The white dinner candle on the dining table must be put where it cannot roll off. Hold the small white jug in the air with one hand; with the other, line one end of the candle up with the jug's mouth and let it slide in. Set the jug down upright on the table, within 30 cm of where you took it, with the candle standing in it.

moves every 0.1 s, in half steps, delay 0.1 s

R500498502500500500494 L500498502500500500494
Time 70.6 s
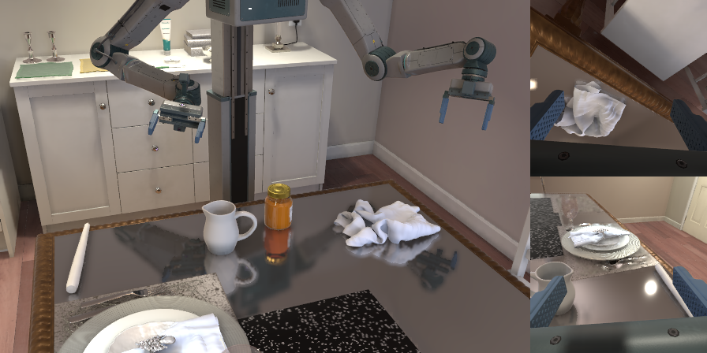C526 R446627560495520402401484502110e378601668 L649632604482591463584495445110e603609691

R499504494503500496500 L496496497498502500500
R497514483506498491489 L492492490498504498487
R490530464514498480500 L481488480495510495500
R482548444522500468494 L471482468493516493494
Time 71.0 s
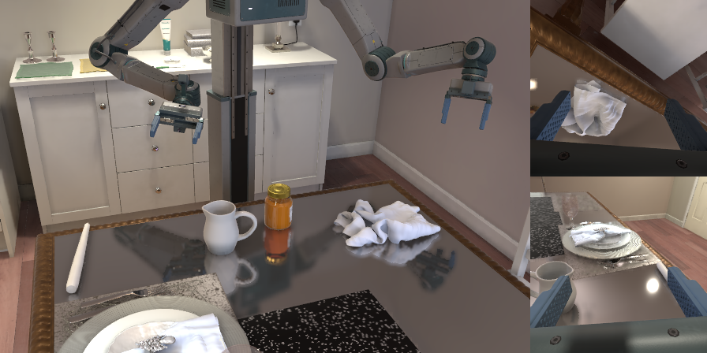C526 R446628559496522403401487502099e378601667 L648632604482591463583494445097e603609691

R467566425530506457500 L459478456489522492500
R451578414538514448495 L452472442488526490494
R435584411543526443500 L443470433486530487500
R424582415543536441494 L440466428484534487493
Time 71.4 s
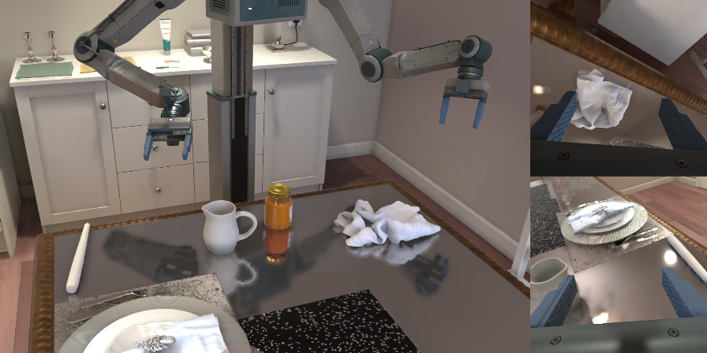C526 R441639547499538407401510505088e371594652 L642629596482590460576487436085e600609687

R419576422542544441500 L435466425484536487500
R417568432537552442495 L435464425483536485494
R422558439533556443500 L433464422483536485500
R425552445531560443494 L435464423483536485493
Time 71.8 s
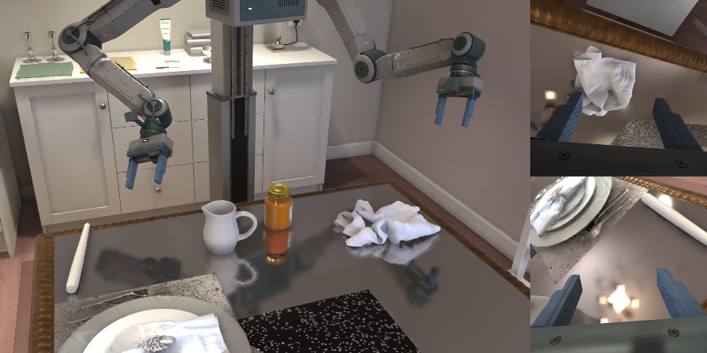C526 R428651535495558419413537532077e368585635 L632624584481588456561475424072e593608678

R432546449527562444500 L433464422482538487500
R435542453522564445494 L433466422482538487494
R443538455518566444500 L433464422483538485500
R449532458516566446495 L433466424483536485494
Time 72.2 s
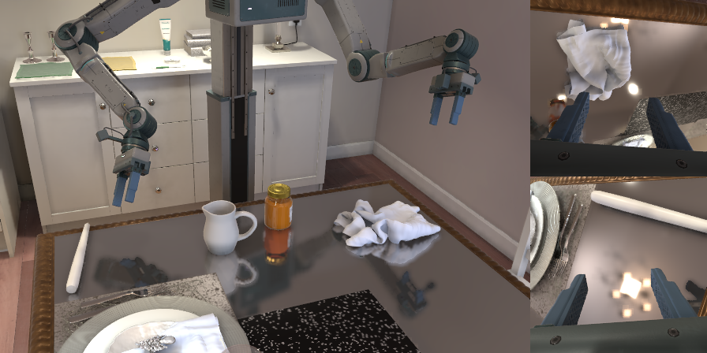C526 R417659526489571431443553563065e368582627 L621619572478585452542464417059e587605669

R455528459514566446500 L433464424483536485500
R461526460512566445494 L433466422482536487500
R467524459510566445500 L433466422482536487500
R471520458510566445497 L433468422483536485500
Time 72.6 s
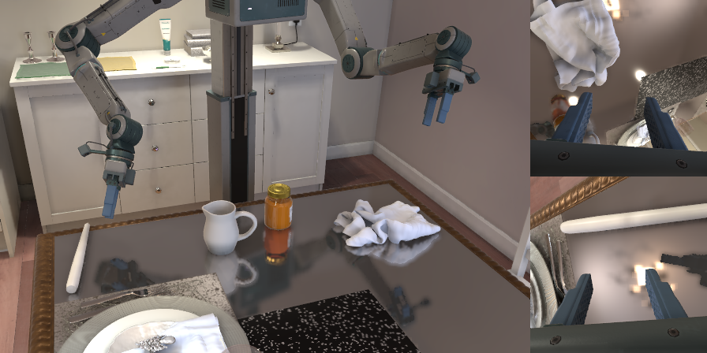C526 R410665519489580440487558580054e371583622 L611614559475582449521453414053e580601661

R475518457508568445500 L433468422483536485500
R478514455506568444500 L433468422484536485497
R482512454506568444500 L434470427484534487500
R484508452506568446500 L438472429484532487500
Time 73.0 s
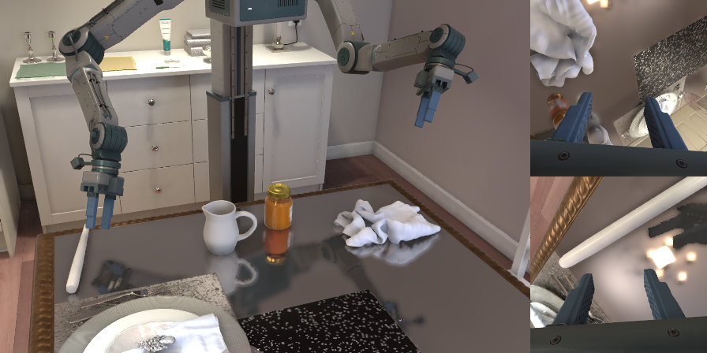C526 R406668512493585448534551579051e375585618 L600609547471580447500445417053e575595653

R487504449504566446500 L444478439486528489500
R489502447504566446500 L453482447488524490500
R489498447502566445500 L465488461491518492500
R490496445502568445500 L473494471495512495500
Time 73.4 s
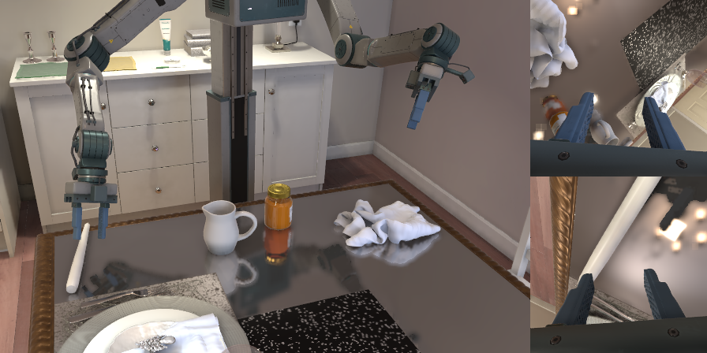C526 R403670503501587451573533560051e380588613 L591606536468578446484439422050e572588646

R487492447502564447500 L485498483496508497500
R485488450502558454500
R483486460501546464500
R480486474501534474500
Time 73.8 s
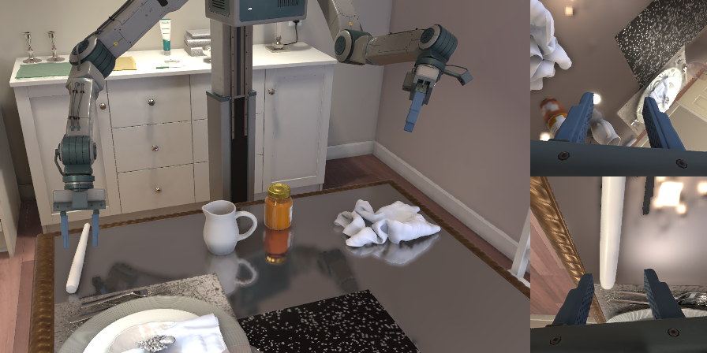C526 R401669495508587451595509531051e385590607 L588606533467577446480438424050e571585644

R482488487501522484500 L499496504
hold
hold
hold
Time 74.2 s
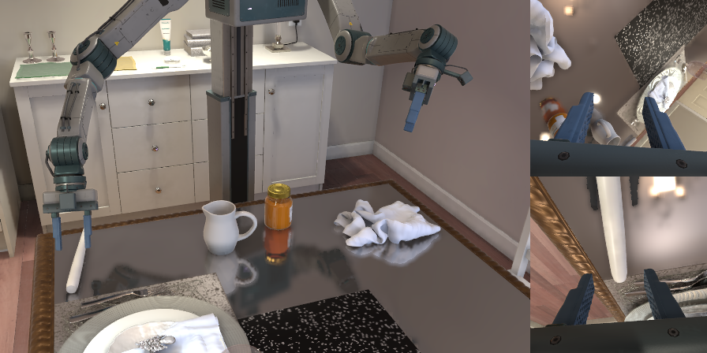C526 R399668492510586450598499519051e386589605 L588606533466577446480438424050e571585644

R500496502
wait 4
R501492506 L501494506
L501492508
R501492506
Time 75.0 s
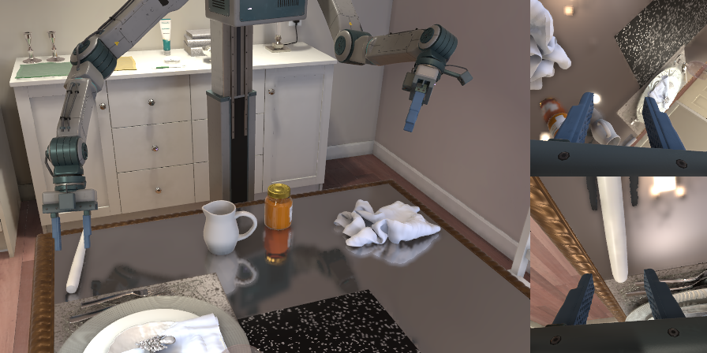C526 R398668492510586450598499518051e386589605 L588606533466577446480438424050e571585644

hold
hold
hold
R503506496 L500498502
R504520489
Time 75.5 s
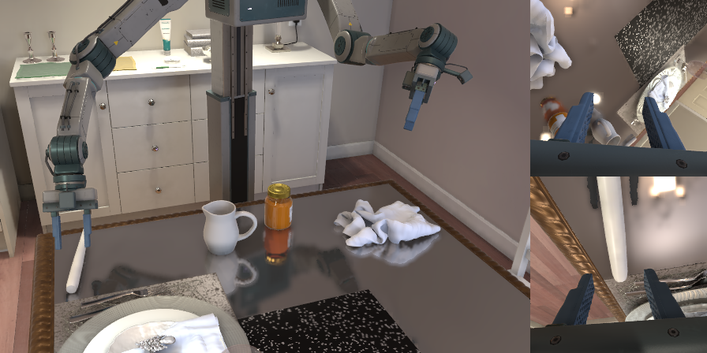C526 R398668492510586450598500518051e386589605 L588606534466577446480438424050e571585644

R506540479
R508554469
R508560467500500502500
R510556469
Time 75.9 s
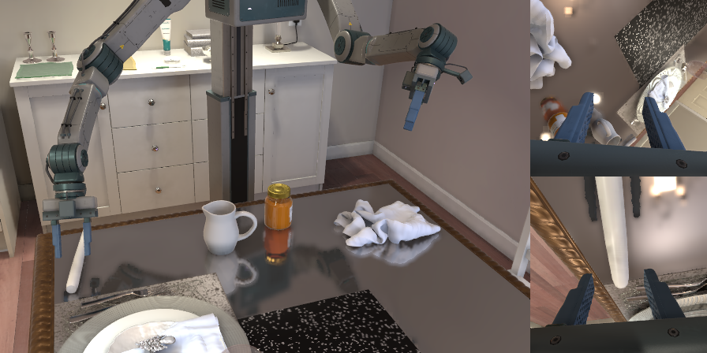C526 R399673489510586450598499518051e393593602 L588606534466577446480438424050e571585644

R509544475
R507532483
R505518493
hold
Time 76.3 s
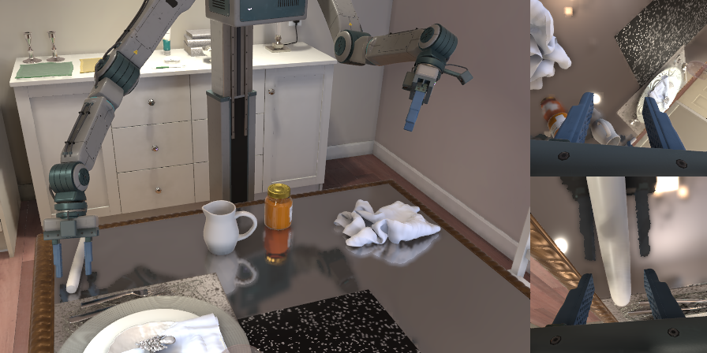C526 R400682484509586450598500519051e405596594 L588606533466577446480438424050e571585644

hold
R500494502500500500460
R500494502500500500460
R500494502500500500460
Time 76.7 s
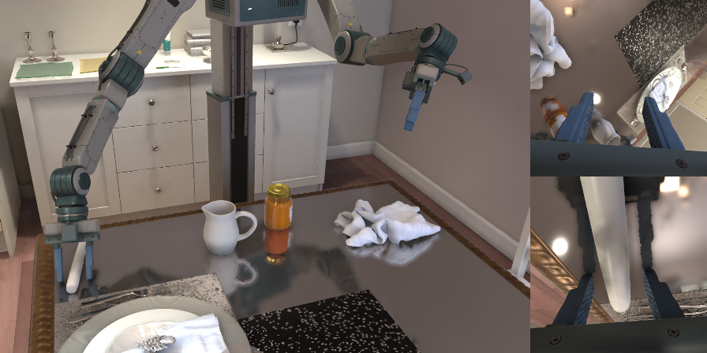C526 R400683483509586450598500519051e408596592 L588606534466577446480438424050e571585644

hold
R501496504500500500460
R501494504500500500477
hold
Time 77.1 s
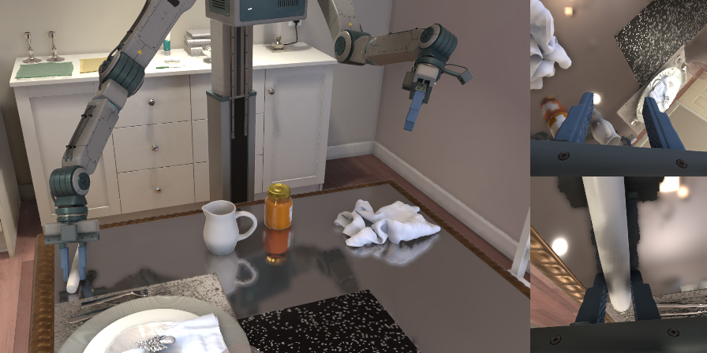C526 R400683483509586450598500519022e408596591 L588606533466577446480438424050e571585644

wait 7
R501492506
hold
hold
hold
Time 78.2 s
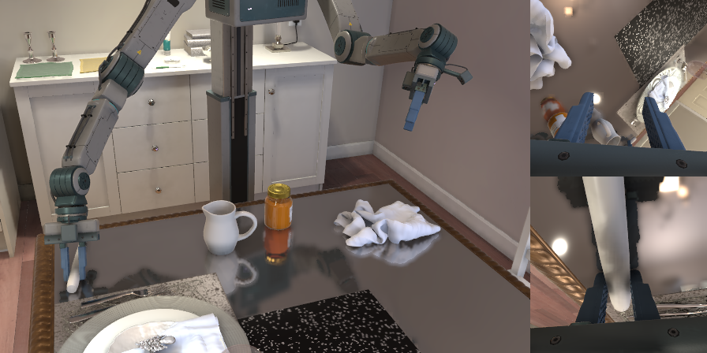C526 R400683483509586450598500519022e408596592 L588606533466577446480438424050e571585644

hold
R502480500
R506462499500502500500
R522436492501506496500
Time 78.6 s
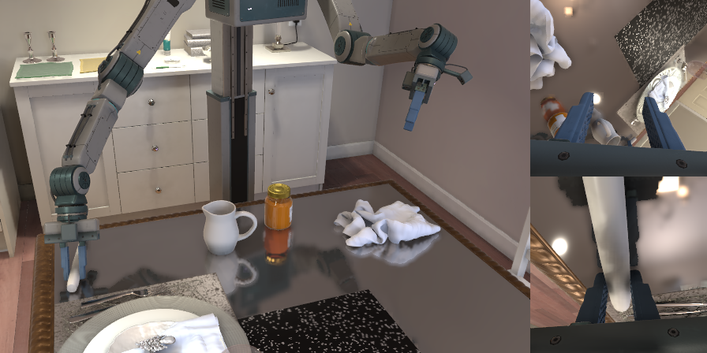C526 R400682483509586450598500519022e408596592 L588606533466577446480438424050e571585644

R541418489501512494500
R570404486500520490500
R590398488501526486500
R610400490501530482500
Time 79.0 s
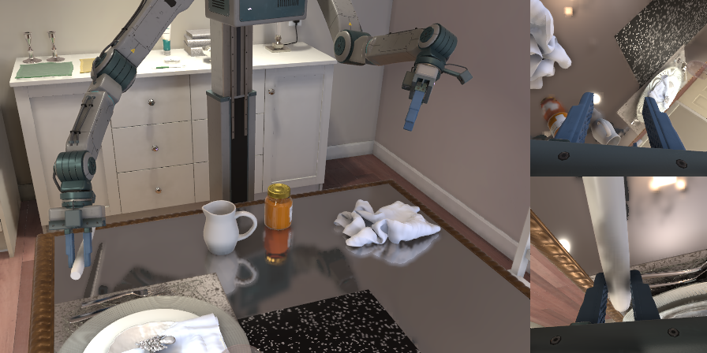C526 R407670481509586450599497512022e402595595 L588606533466577446480438424050e571585644

R619404494502534480500
R627410497502536480500
R628416499502538480500
R632420502502540478500
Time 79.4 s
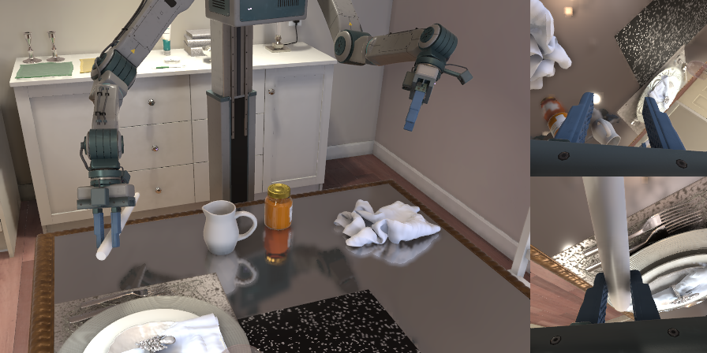C526 R425656479508585449599487493022e402595596 L588606533466577446480438424050e571585644

R633424504500542478500
R635426507500542478500
R637430509500542478500
R636432511502542478500
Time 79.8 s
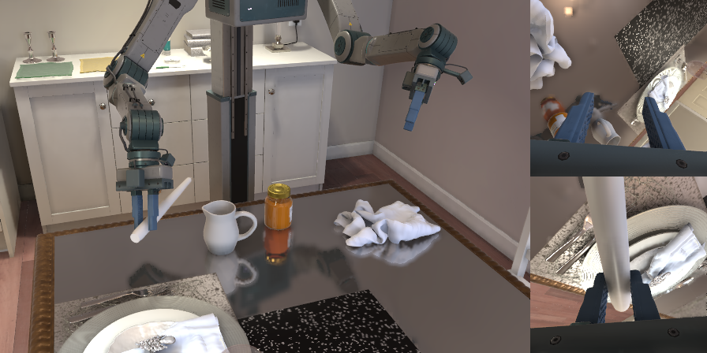C526 R446645479506585447593475472022e410599594 L588606533466577446480438424050e571585644

R638436513502542476500
R639438516502542476500
R641440518502544476500
R641442520500544476500
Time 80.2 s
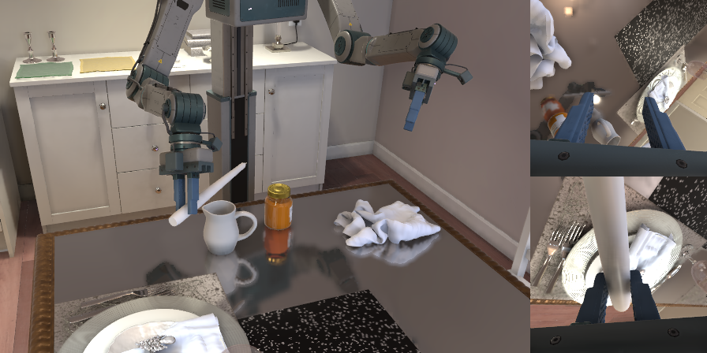C526 R468636480505585447580465451022e425603591 L588606533466577446480438424050e571585644

R642446524502544476500
R641450528500544476500
R643452531502544476500
R642456534500544476500
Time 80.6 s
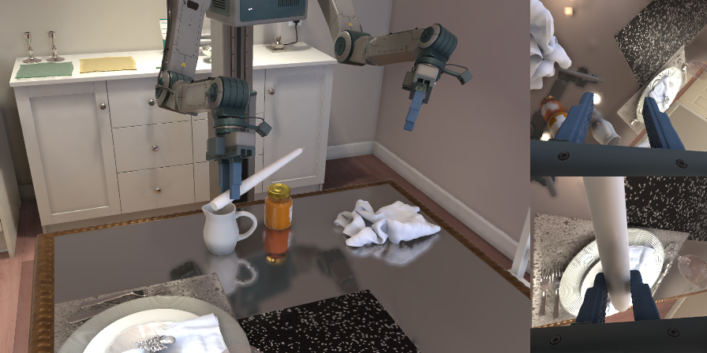C526 R490628483503585447561456434022e444606589 L588606533466577446480438424050e571585644

R643458539502544476500
R641464542500546476500
R640468548501546474500
R638476556501546474500
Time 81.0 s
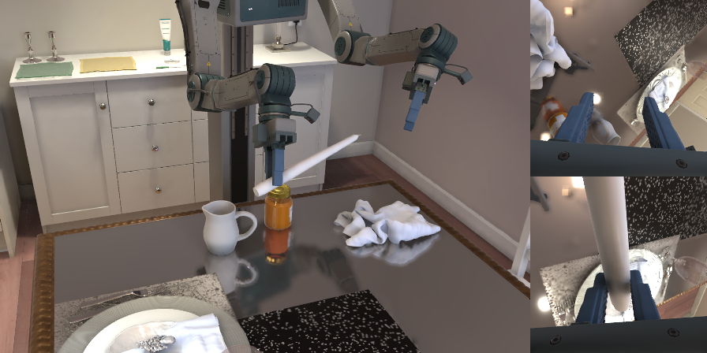C526 R512623488501585447536450421022e465606590 L588606533466577446480438424050e570585644

R637484564503544474500
R631496575502544476500
R622506586502542476500
R603526601502538478500
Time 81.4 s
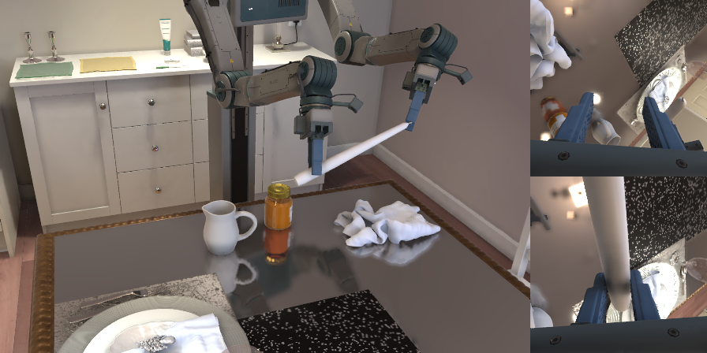C526 R534621497499585448509448415022e484605596 L588606533466577446480438424050e570585644

R581540611501534482500
R551552607501524486500
R527552597499516492500
R508548577
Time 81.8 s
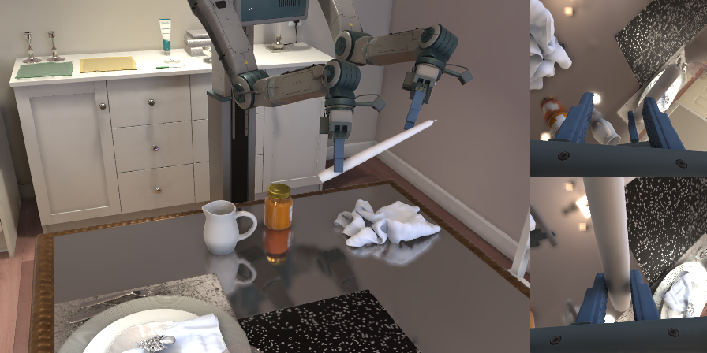C526 R547628513498586448489449415022e495608608 L588606534466577446480438424050e570585644

R500538557500504498500
R495524536500502498500
hold
hold
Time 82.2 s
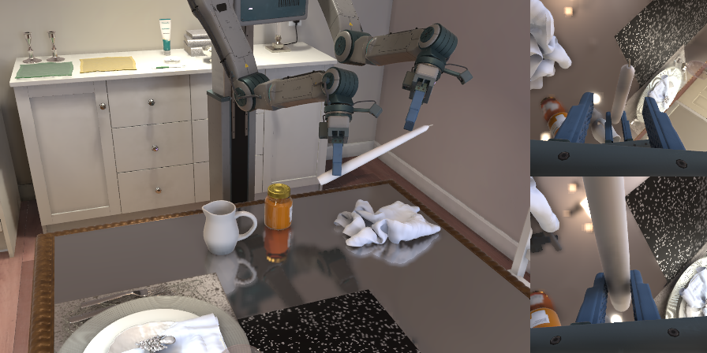C526 R547634522498586449486449415022e496614618 L588606534466577446480438424050e570585644

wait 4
R498498502
hold
hold
hold
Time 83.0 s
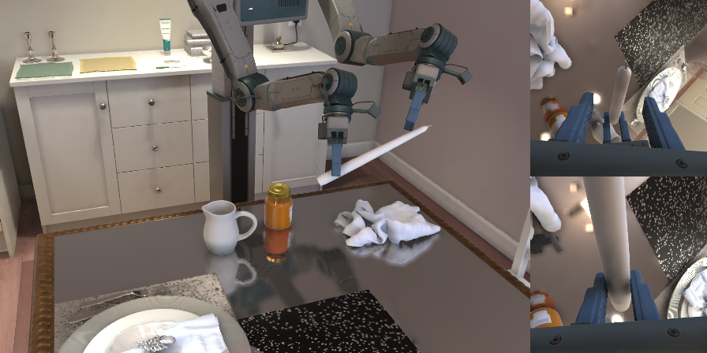C526 R547634522498586449486449415022e495614619 L588606534466577446480438424050e570585644

hold
R500496502 L496504499502502502500
L491514492
L485526481503504505500
L479536472503506505500
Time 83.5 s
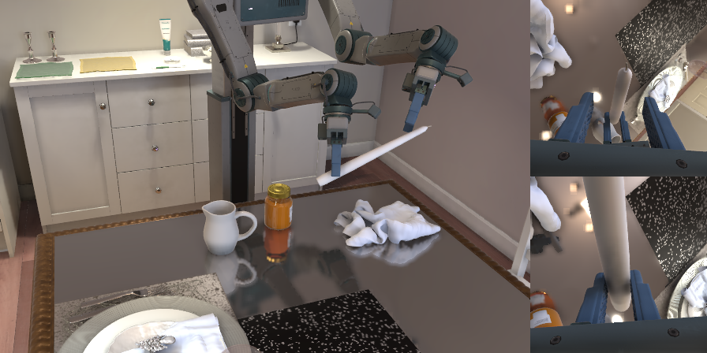C526 R547634522498586449486449415022e495614619 L588607533465577447480439424050e571584644

L477538469
L476540473
L481532480
L484524487
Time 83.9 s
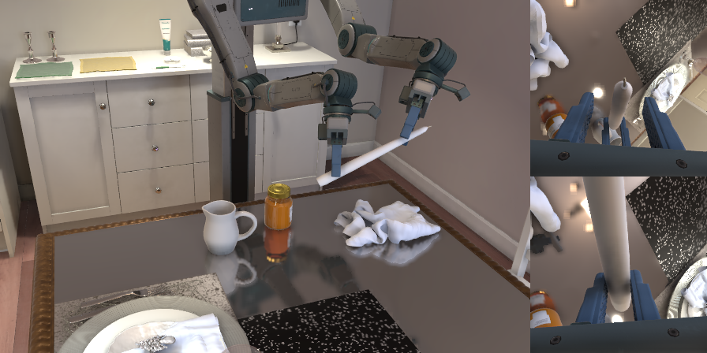C526 R547634522498586449486449415022e495614619 L584614528462578449479439423050e572579641

hold
L496504499
hold
L499498504500500502460
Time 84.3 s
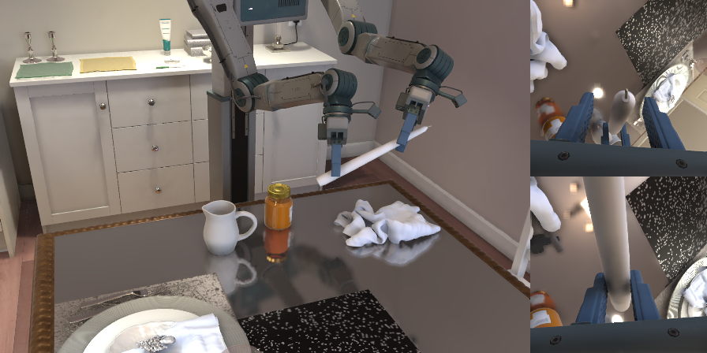C526 R547634522498586449486449415022e495614619 L583617526463577449479439423050e572577640

L499496504500500500460
L499496504500500500460
L499496504500500500461
hold
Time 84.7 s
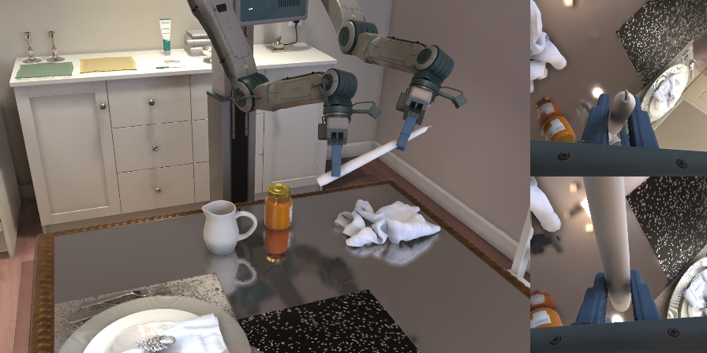C526 R547634522498586449486449415022e495614619 L583617526462577449479439423016e572577639

hold
hold
hold
hold
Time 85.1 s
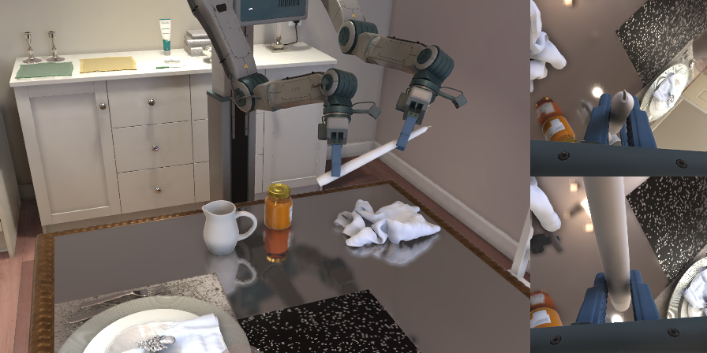C526 R547634522498586449486449415022e495614619 L583617526462577449479439423015e572577639

hold
R500496502500502500529
R499494504500500500538
R500484510
R497472518498502498540
R479466527500502490534
R454468528501504482521
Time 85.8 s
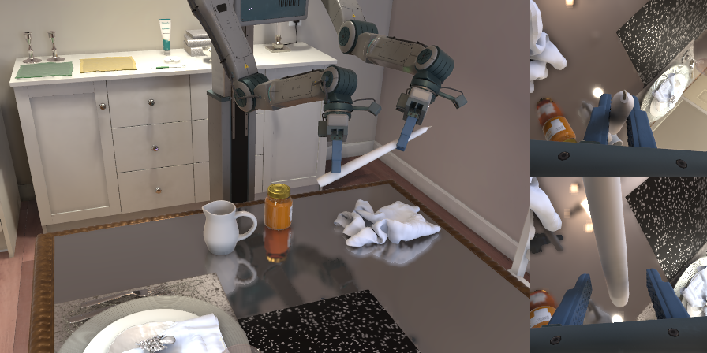C526 R547632523498586449485449415066e496614620 L583617526462578449479440423015e572577639

R420482524503506470500
R395496517503508462509
R376514512504510454500
R369522506505510452509 L498494502
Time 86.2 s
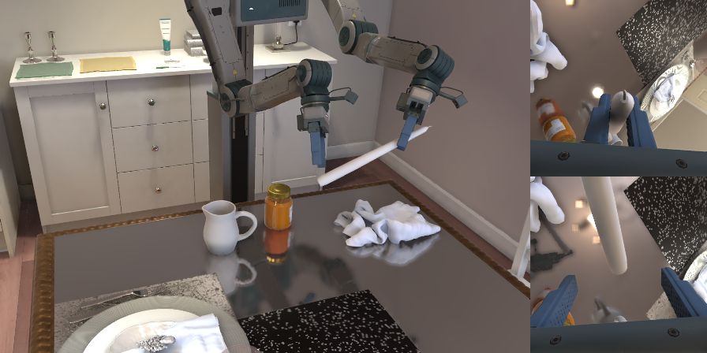C526 R535630526510586449475453415086e484620621 L583617526462577449479439423015e572577639

R367528504505510450500 L502488502496504497500
R369528504505508450509 L508478501495508493500
R371532505505508450500 L516462499490516486500
R371532503505508450506 L525446497488522479500
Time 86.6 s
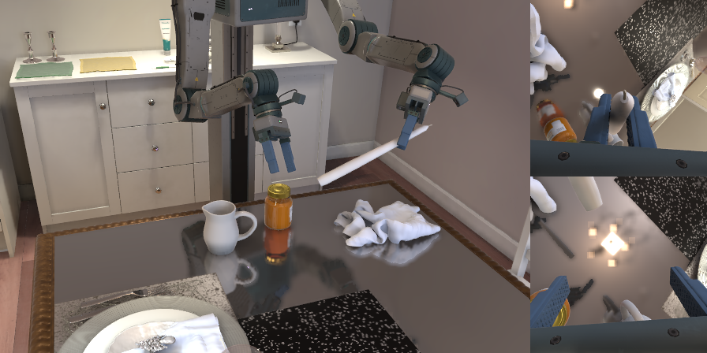C526 R514635527530581450459464416104e450625620 L583615525463578449476439425015e572576639

R372534501507510450500 L534430494485530473500
R372536501508510449500 L540420493483536468500
R372540499508510449500 L544412492480540466500
R376542497505508450500 L546410492480542466500
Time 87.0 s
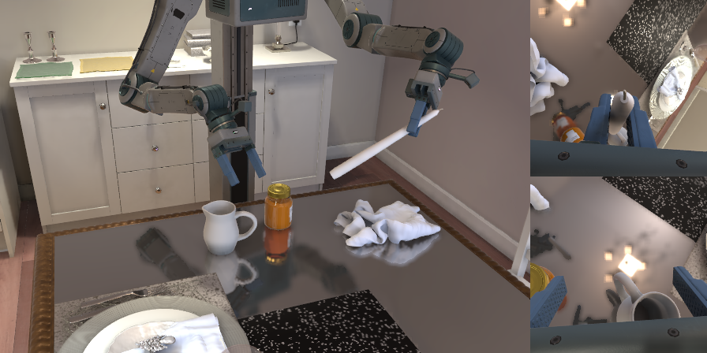C526 R494641527548572451447479418110e411617621 L589605524466579449455438435015e575571638

R387542495504508454500 L548410493478542465500
R401540494503508460500 L548412495480540466500
R428534493502508470500 L543420496482536468500
R452528493500506480500 L537430499485532473500
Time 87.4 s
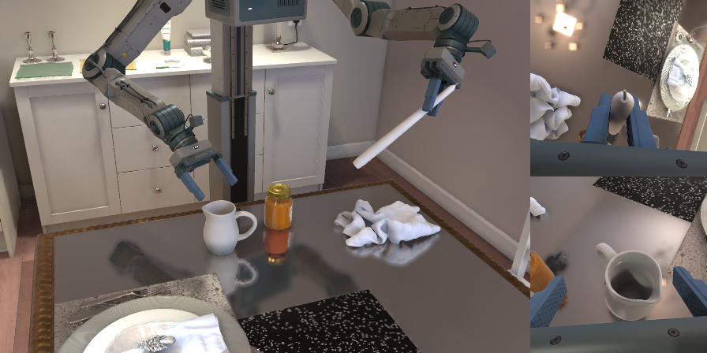C526 R476648526563560450441496420110e387602623 L596592522469579447431443455015e580562635

R476518496500504490500 L528446503488524479500
L519460506490518486500
L511476506494510491500
hold
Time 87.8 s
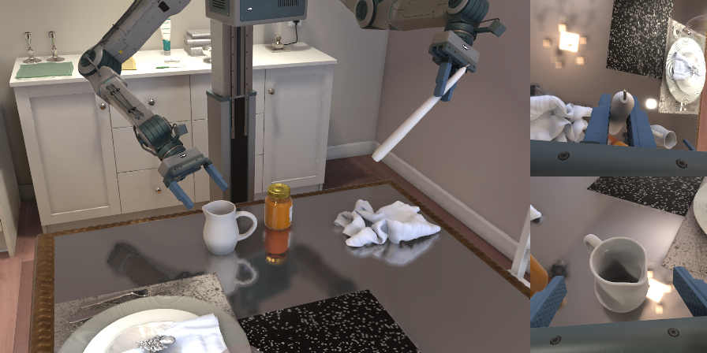C526 R472652525565556449439500421110e384599624 L600584521471579446420449469015e582557635

R499496504
hold
hold
R506508499
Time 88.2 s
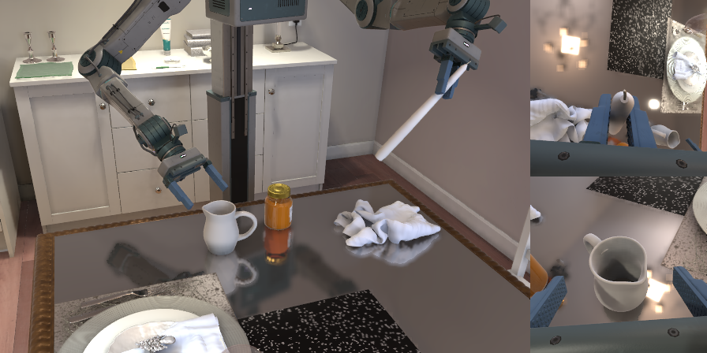C526 R472652525565556449439500421110e383599625 L601583521472579445418450470015e583556635

R511522494
R521542488
R528560483
R535574478
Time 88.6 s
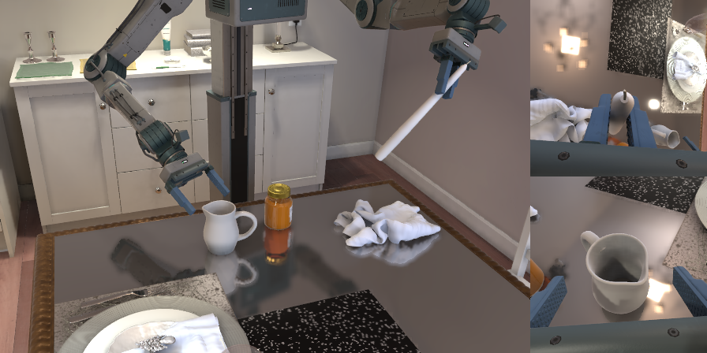C526 R473656524565556449439500421110e387603625 L601583521472579445419450470015e583557635

R537582476
R535576478
R530566481
R523550486
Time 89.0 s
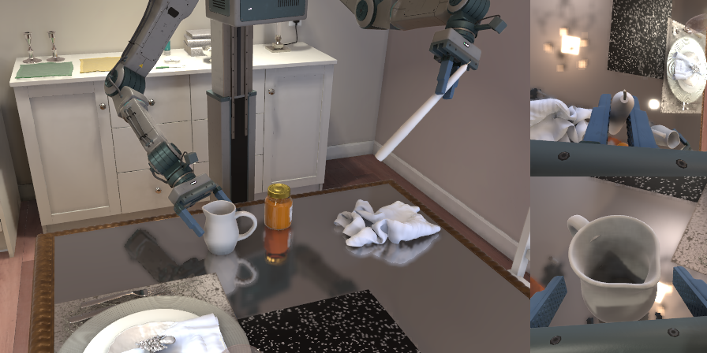C526 R479669519566556449439500421110e400613625 L601583521472579445419450470015e583557635

R518536491
R511520496
hold
hold
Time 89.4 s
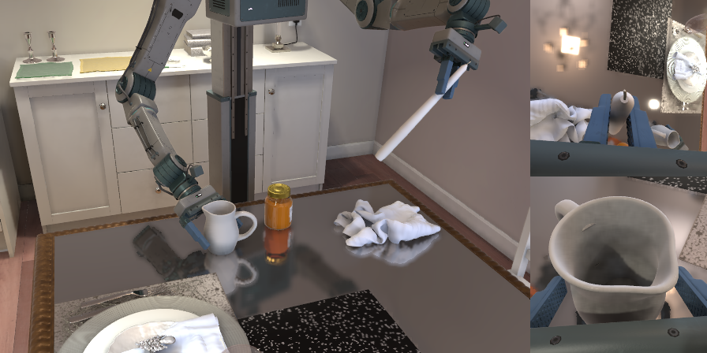C526 R482675518566556449439500421110e408617624 L601583521472579445419450470015e582557635

R500498502500502500460
R500498502500502500460
R499496504500500500460
hold
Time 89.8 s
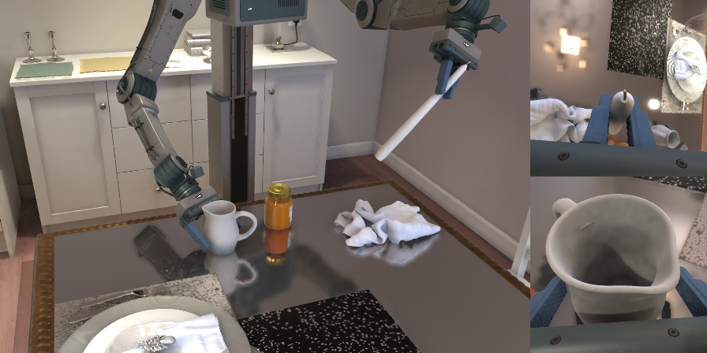C526 R482676517565556448438500422110e409617624 L601583521472579445419450470015e582557635

R499496504500500500460
R502496502500500500460
R502496502500500500490
R502496502500500500490
R500496502500500500490
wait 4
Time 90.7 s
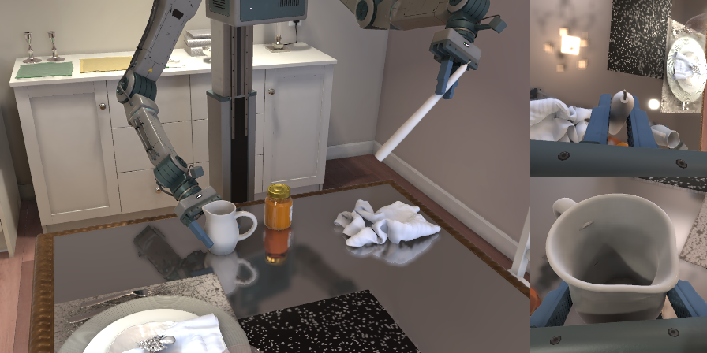C526 R482675517565556449438500421086e409617624 L601583521472579445419450470015e582557635

R500482498
R505464493
R520438481500498502500
R540418473499494504500
R570408474503488507500
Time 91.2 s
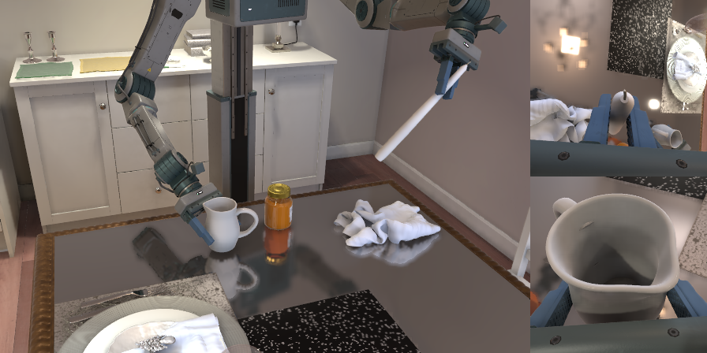C526 R483671515565557449439500421086e408616623 L601583521472579445419450470015e582557635

R595408481504484511500
R619420496506480513500
R635432509505478515500 L501496506
R643446520507478516500
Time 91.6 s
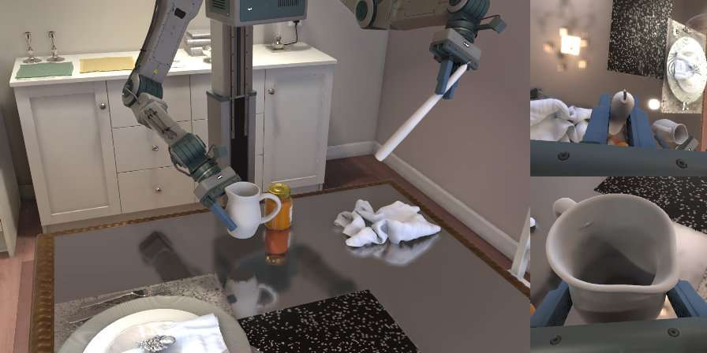C526 R498658512566562457446498416086e415616616 L601583521472579445419450470015e582557635

R645454529507476516500
R646464537507476518500
R645472541507474518500
R646478545507474518500
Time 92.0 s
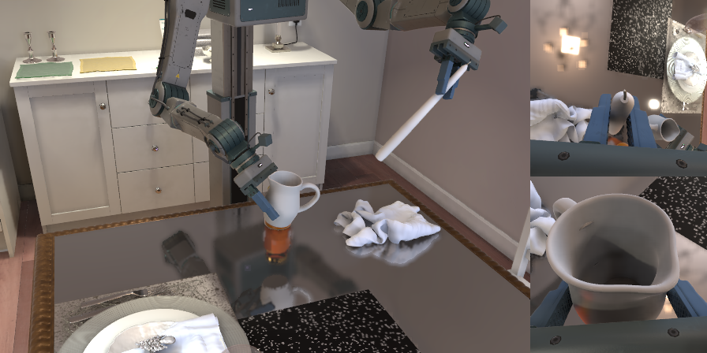C526 R520653516564569468457498410086e435620611 L601583521472579445419450470015e582557635

R646482547507474518500
R645486551509474518500
R642488555509476518500
R630492557507478516500
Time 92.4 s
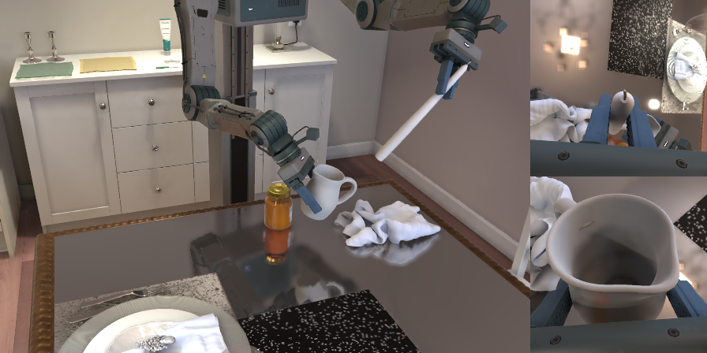C526 R543651522561577480471498404086e459620610 L601583521472579445419450470015e582557635

R614494554506480513500
R585496546504484511500
R558498537503488507500
R532496524
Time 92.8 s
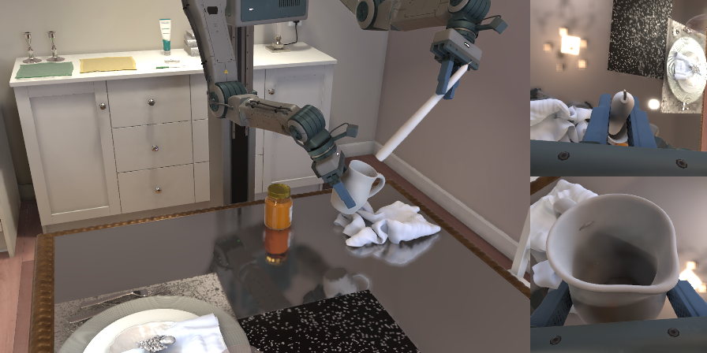C526 R561651529556582489481500402086e478617610 L601583521472579445419450470015e582557635

hold
hold
R499494504500500500500
R499494504
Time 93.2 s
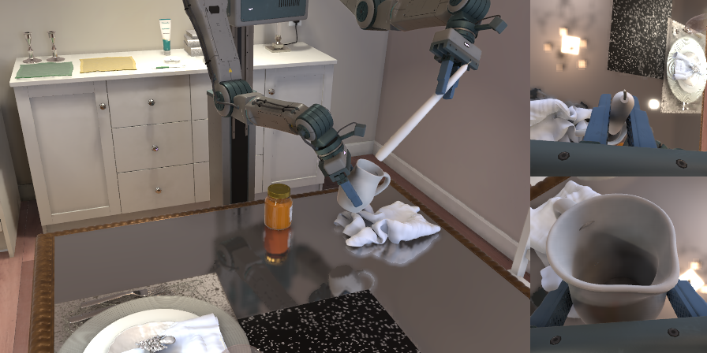C526 R564652531555583491483500401086e481616611 L601583521472579445419450470015e582557635

hold
L499496508
L492506509
L484520509
L473538511
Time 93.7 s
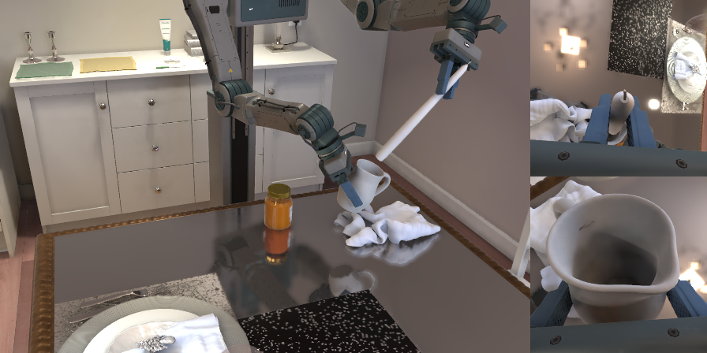C526 R564652531555583491483500401086e482616611 L601584521472579445419450470015e582557635

L468554510500500502500
L463562512
L463566512
L463566512
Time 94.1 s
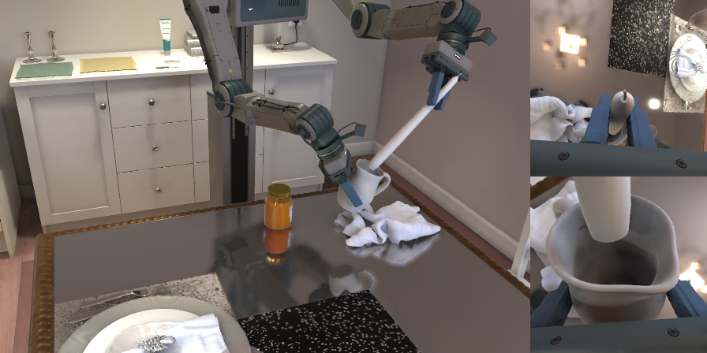C526 R564652531555583491483500401086e482616611 L597591522472579445419450470015e579564636

L465566512
L465564512
L467560512
L470552511
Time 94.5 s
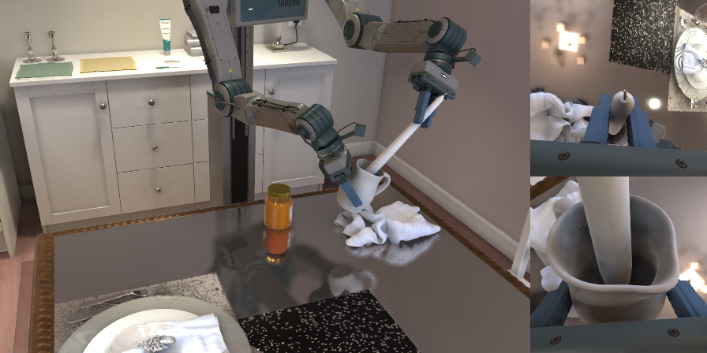C526 R564652531555583491483500401086e482616611 L591603523471579445419450470015e574572638

L476542510500500500500
L480534509
L484524507
L489514506
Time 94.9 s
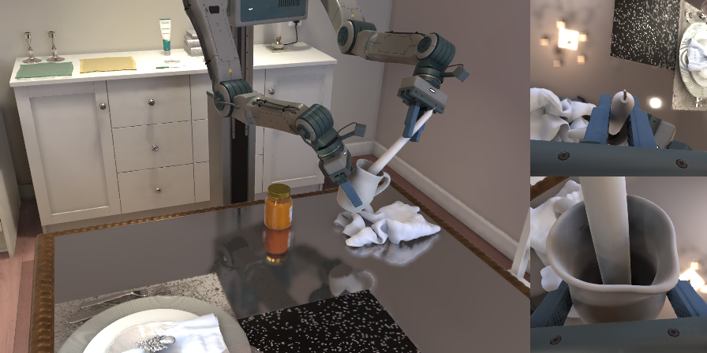C526 R564652531555583491483500401086e482616611 L587611524471579445419450470015e571577639

hold
L497498506
L499496506
hold
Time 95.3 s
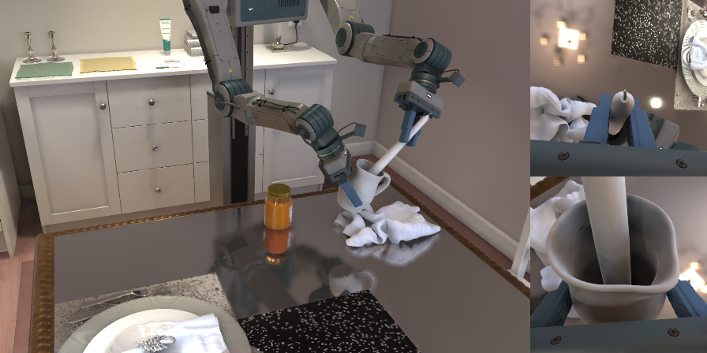C526 R564652531555583491483500401086e482616611 L586613524472579445419450470015e570578640

hold
hold
hold
L499494506
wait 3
L499494506500500500540
L499494508500500500540
L501486514500500500540
L508474524500500500540
L517460542500500500538
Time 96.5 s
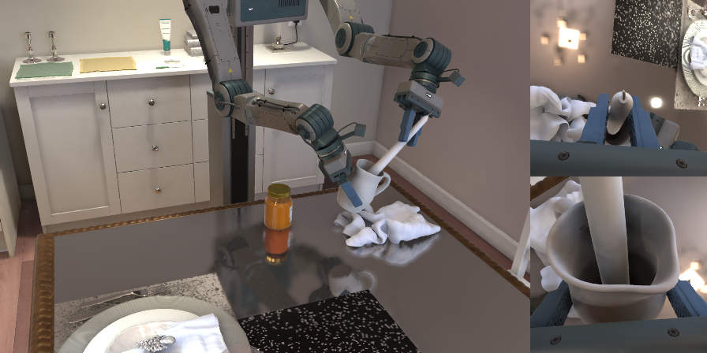C526 R564652531555583491483500401086e482616611 L586613524472579445419450470030e570578640

L526448558
L536440578
R498492502 L542436589
R487490494498504498500 L544440592
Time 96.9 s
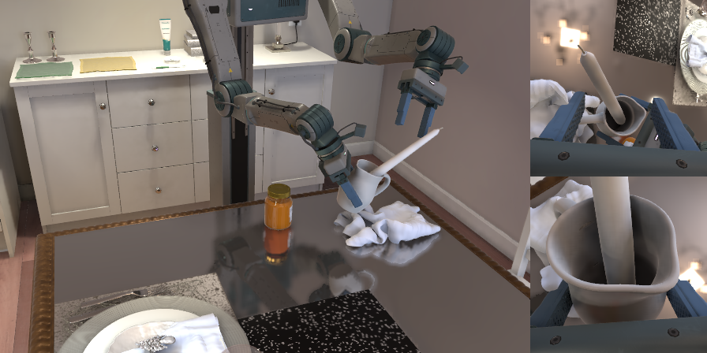C526 R564652531555583491483500401086e482616611 L589606531472579445419450470068e570584643

R470490484497506495500 L539448585
R442490473496512491500 L530460567
R415490464494518487500 L521472551
R388492455493524484500 L511482530
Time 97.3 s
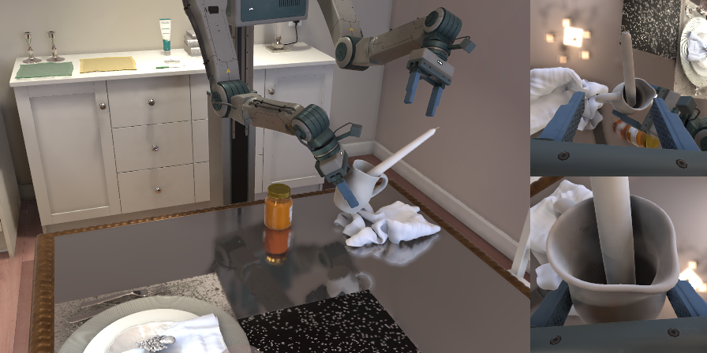C526 R561651529556582488480499402086e478617610 L596598544472579445419450470068e572590648

R371496452491526482500 L503490517
R358498453491528482500
R354502455491530482500
R353504459491530482500
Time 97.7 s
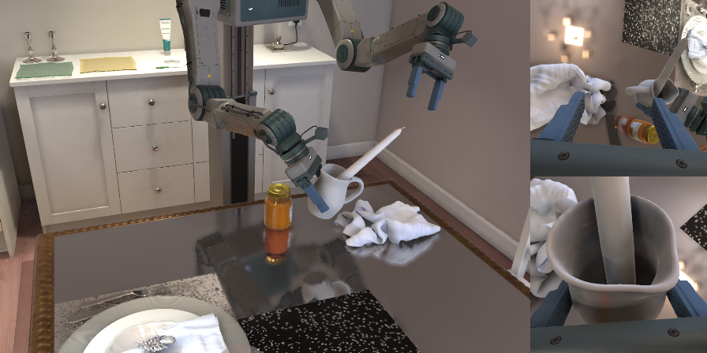C526 R542652522561576477467498406086e460621610 L598596547472579446419450470068e573592649

R354508463491530482500
R354512467489530482500
R353516471489530482500
R352524477489530482500
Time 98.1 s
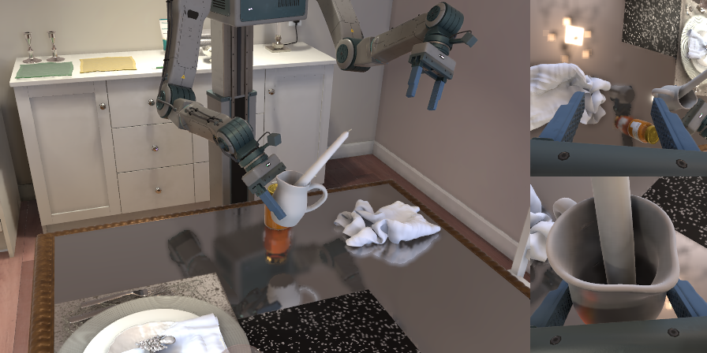C526 R519654515563569464452498412086e437621613 L598596547472579446419450470068e573591649

R354530485491528482500
R360542496491528482500
R370554510493524484500
R398562526494520489500
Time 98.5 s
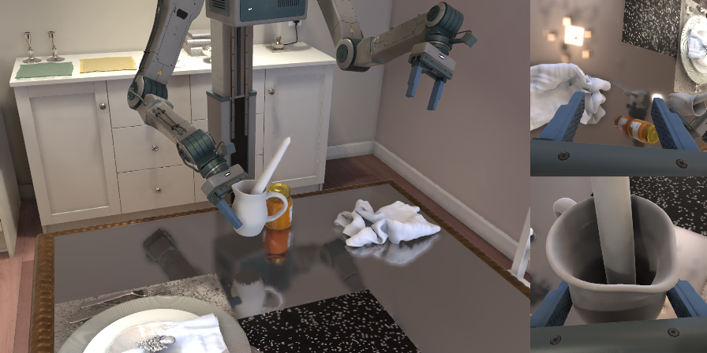C526 R496659512563560451438499421086e416618618 L597596547472579446419450470068e573591649

R426564537495514493500
R459558533
R481550523
R496536511
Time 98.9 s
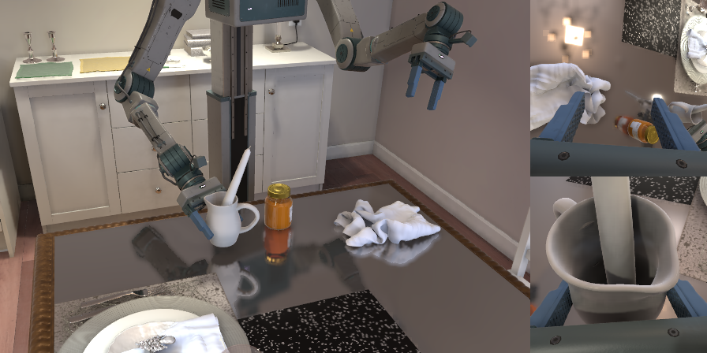C526 R482670516561556443432500427086e407617625 L597596547472579446419450470068e573591649

R499526508
R499512504
hold
hold
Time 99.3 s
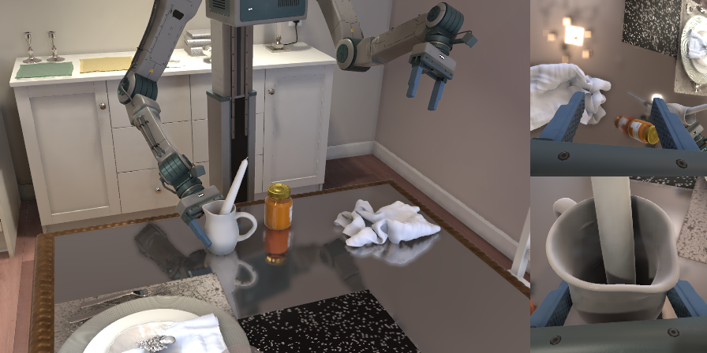C526 R481675517560556443431500427086e409618626 L598596547472579446419450470068e573591649

hold
hold
hold
hold
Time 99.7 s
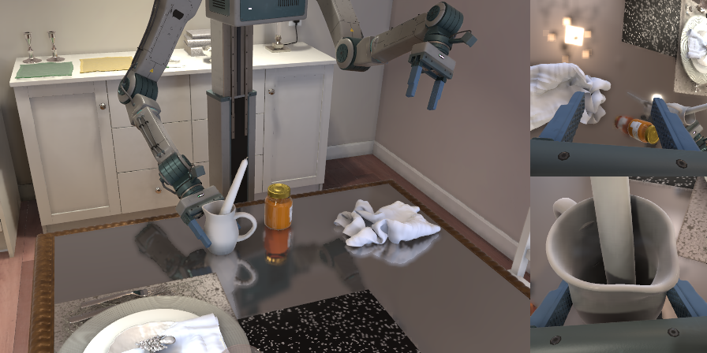C526 R481675517560556443431500427086e409618626 L598596547472579446419450470068e573591649

hold
L502498502
hold
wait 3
R500494502
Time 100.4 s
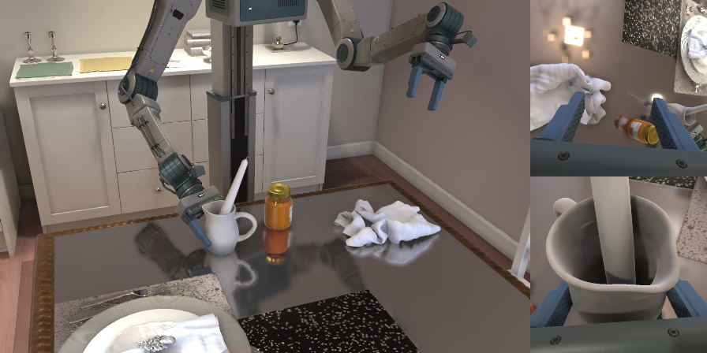C526 R481675517560556443431500427086e409618626 L598596547472579446419450470068e573591649

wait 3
R502496502500500500524 L501496504
R502498502
hold
hold
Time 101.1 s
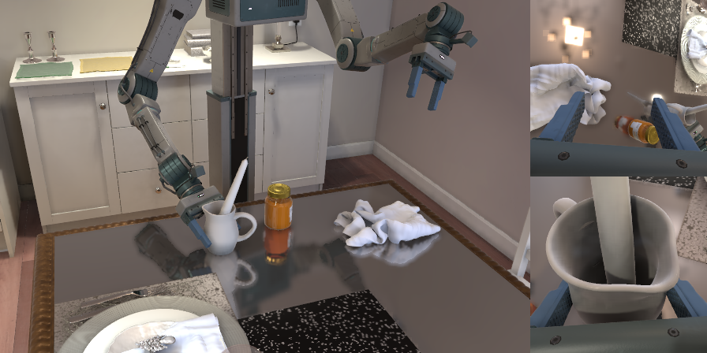C526 R481675517560556443431500427095e409618626 L598596547472579446419450470068e574591649

R501498504
hold
R497494506
R492488511
R482478519
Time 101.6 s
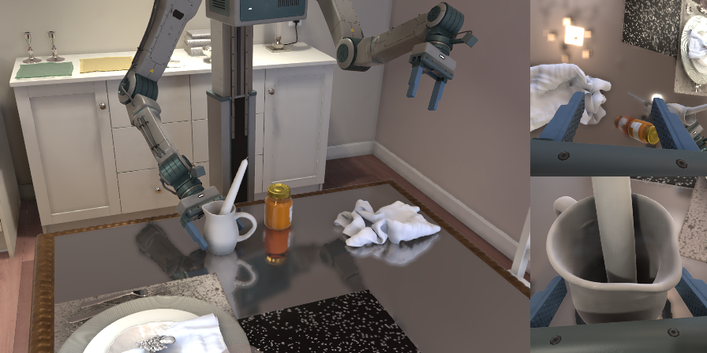C526 R481676517560556443431500427110e409618626 L598596547472579446419450470068e574591649

R470464531
R458450541
R446436549
R443432555
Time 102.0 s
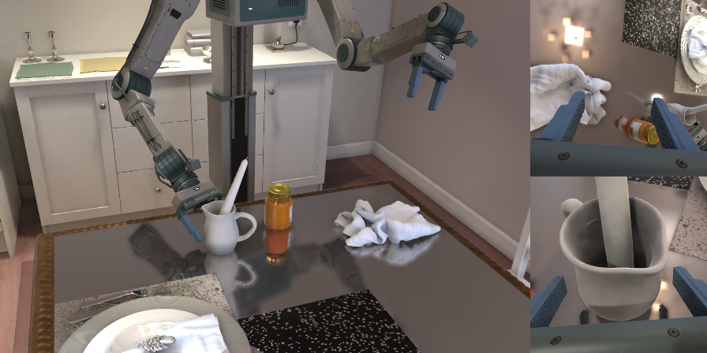C526 R477672521560556443431500428110e402615629 L598596547472579446419450470068e574591649

R447432553
R457442547
R469454535
R481468525
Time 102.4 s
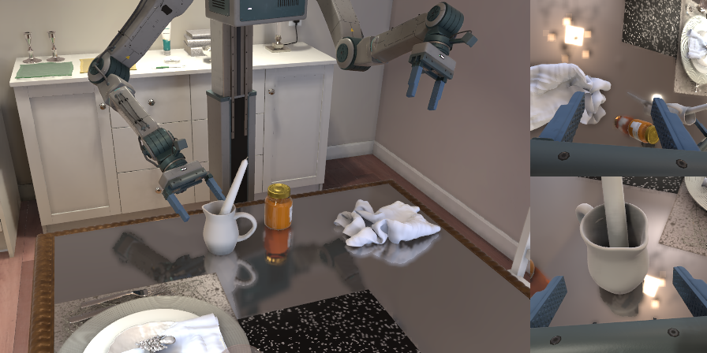C526 R469662529560556443431500428110e386605631 L598596547472579446419450470068e574591649

R491480515
hold
hold
hold
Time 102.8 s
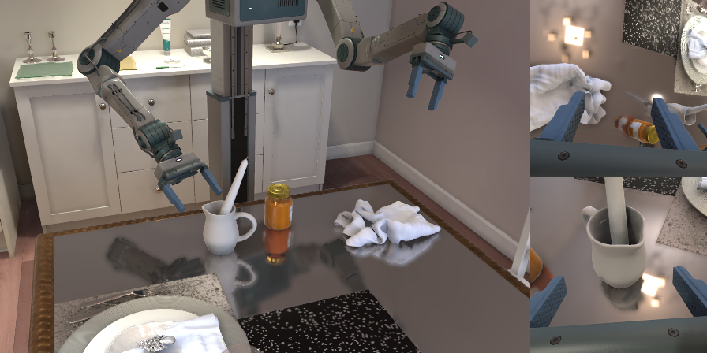C526 R466658532560556443431500427110e380599631 L598596547472579446419450470068e574591649

hold
hold
hold
hold
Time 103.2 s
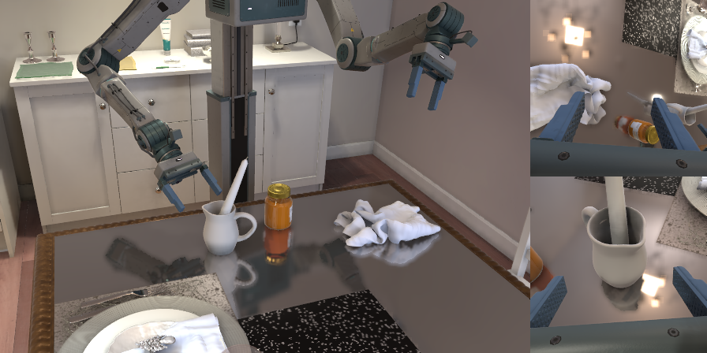C526 R466658532560556443431500427110e380599631 L598596547472579446419450470068e574591649

hold
hold
hold
hold
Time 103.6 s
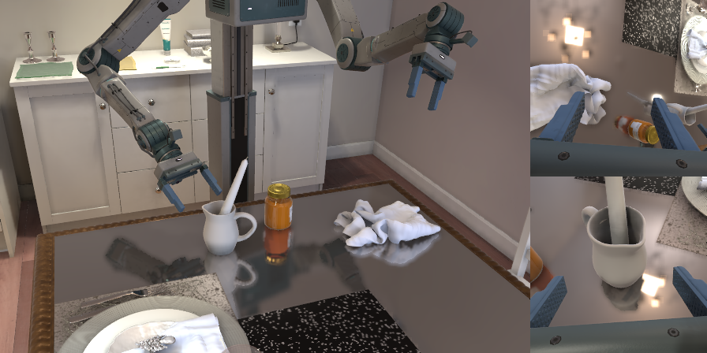C526 R466658532560556443431500427110e380599631 L598596547472579446419450470068e574591649

done
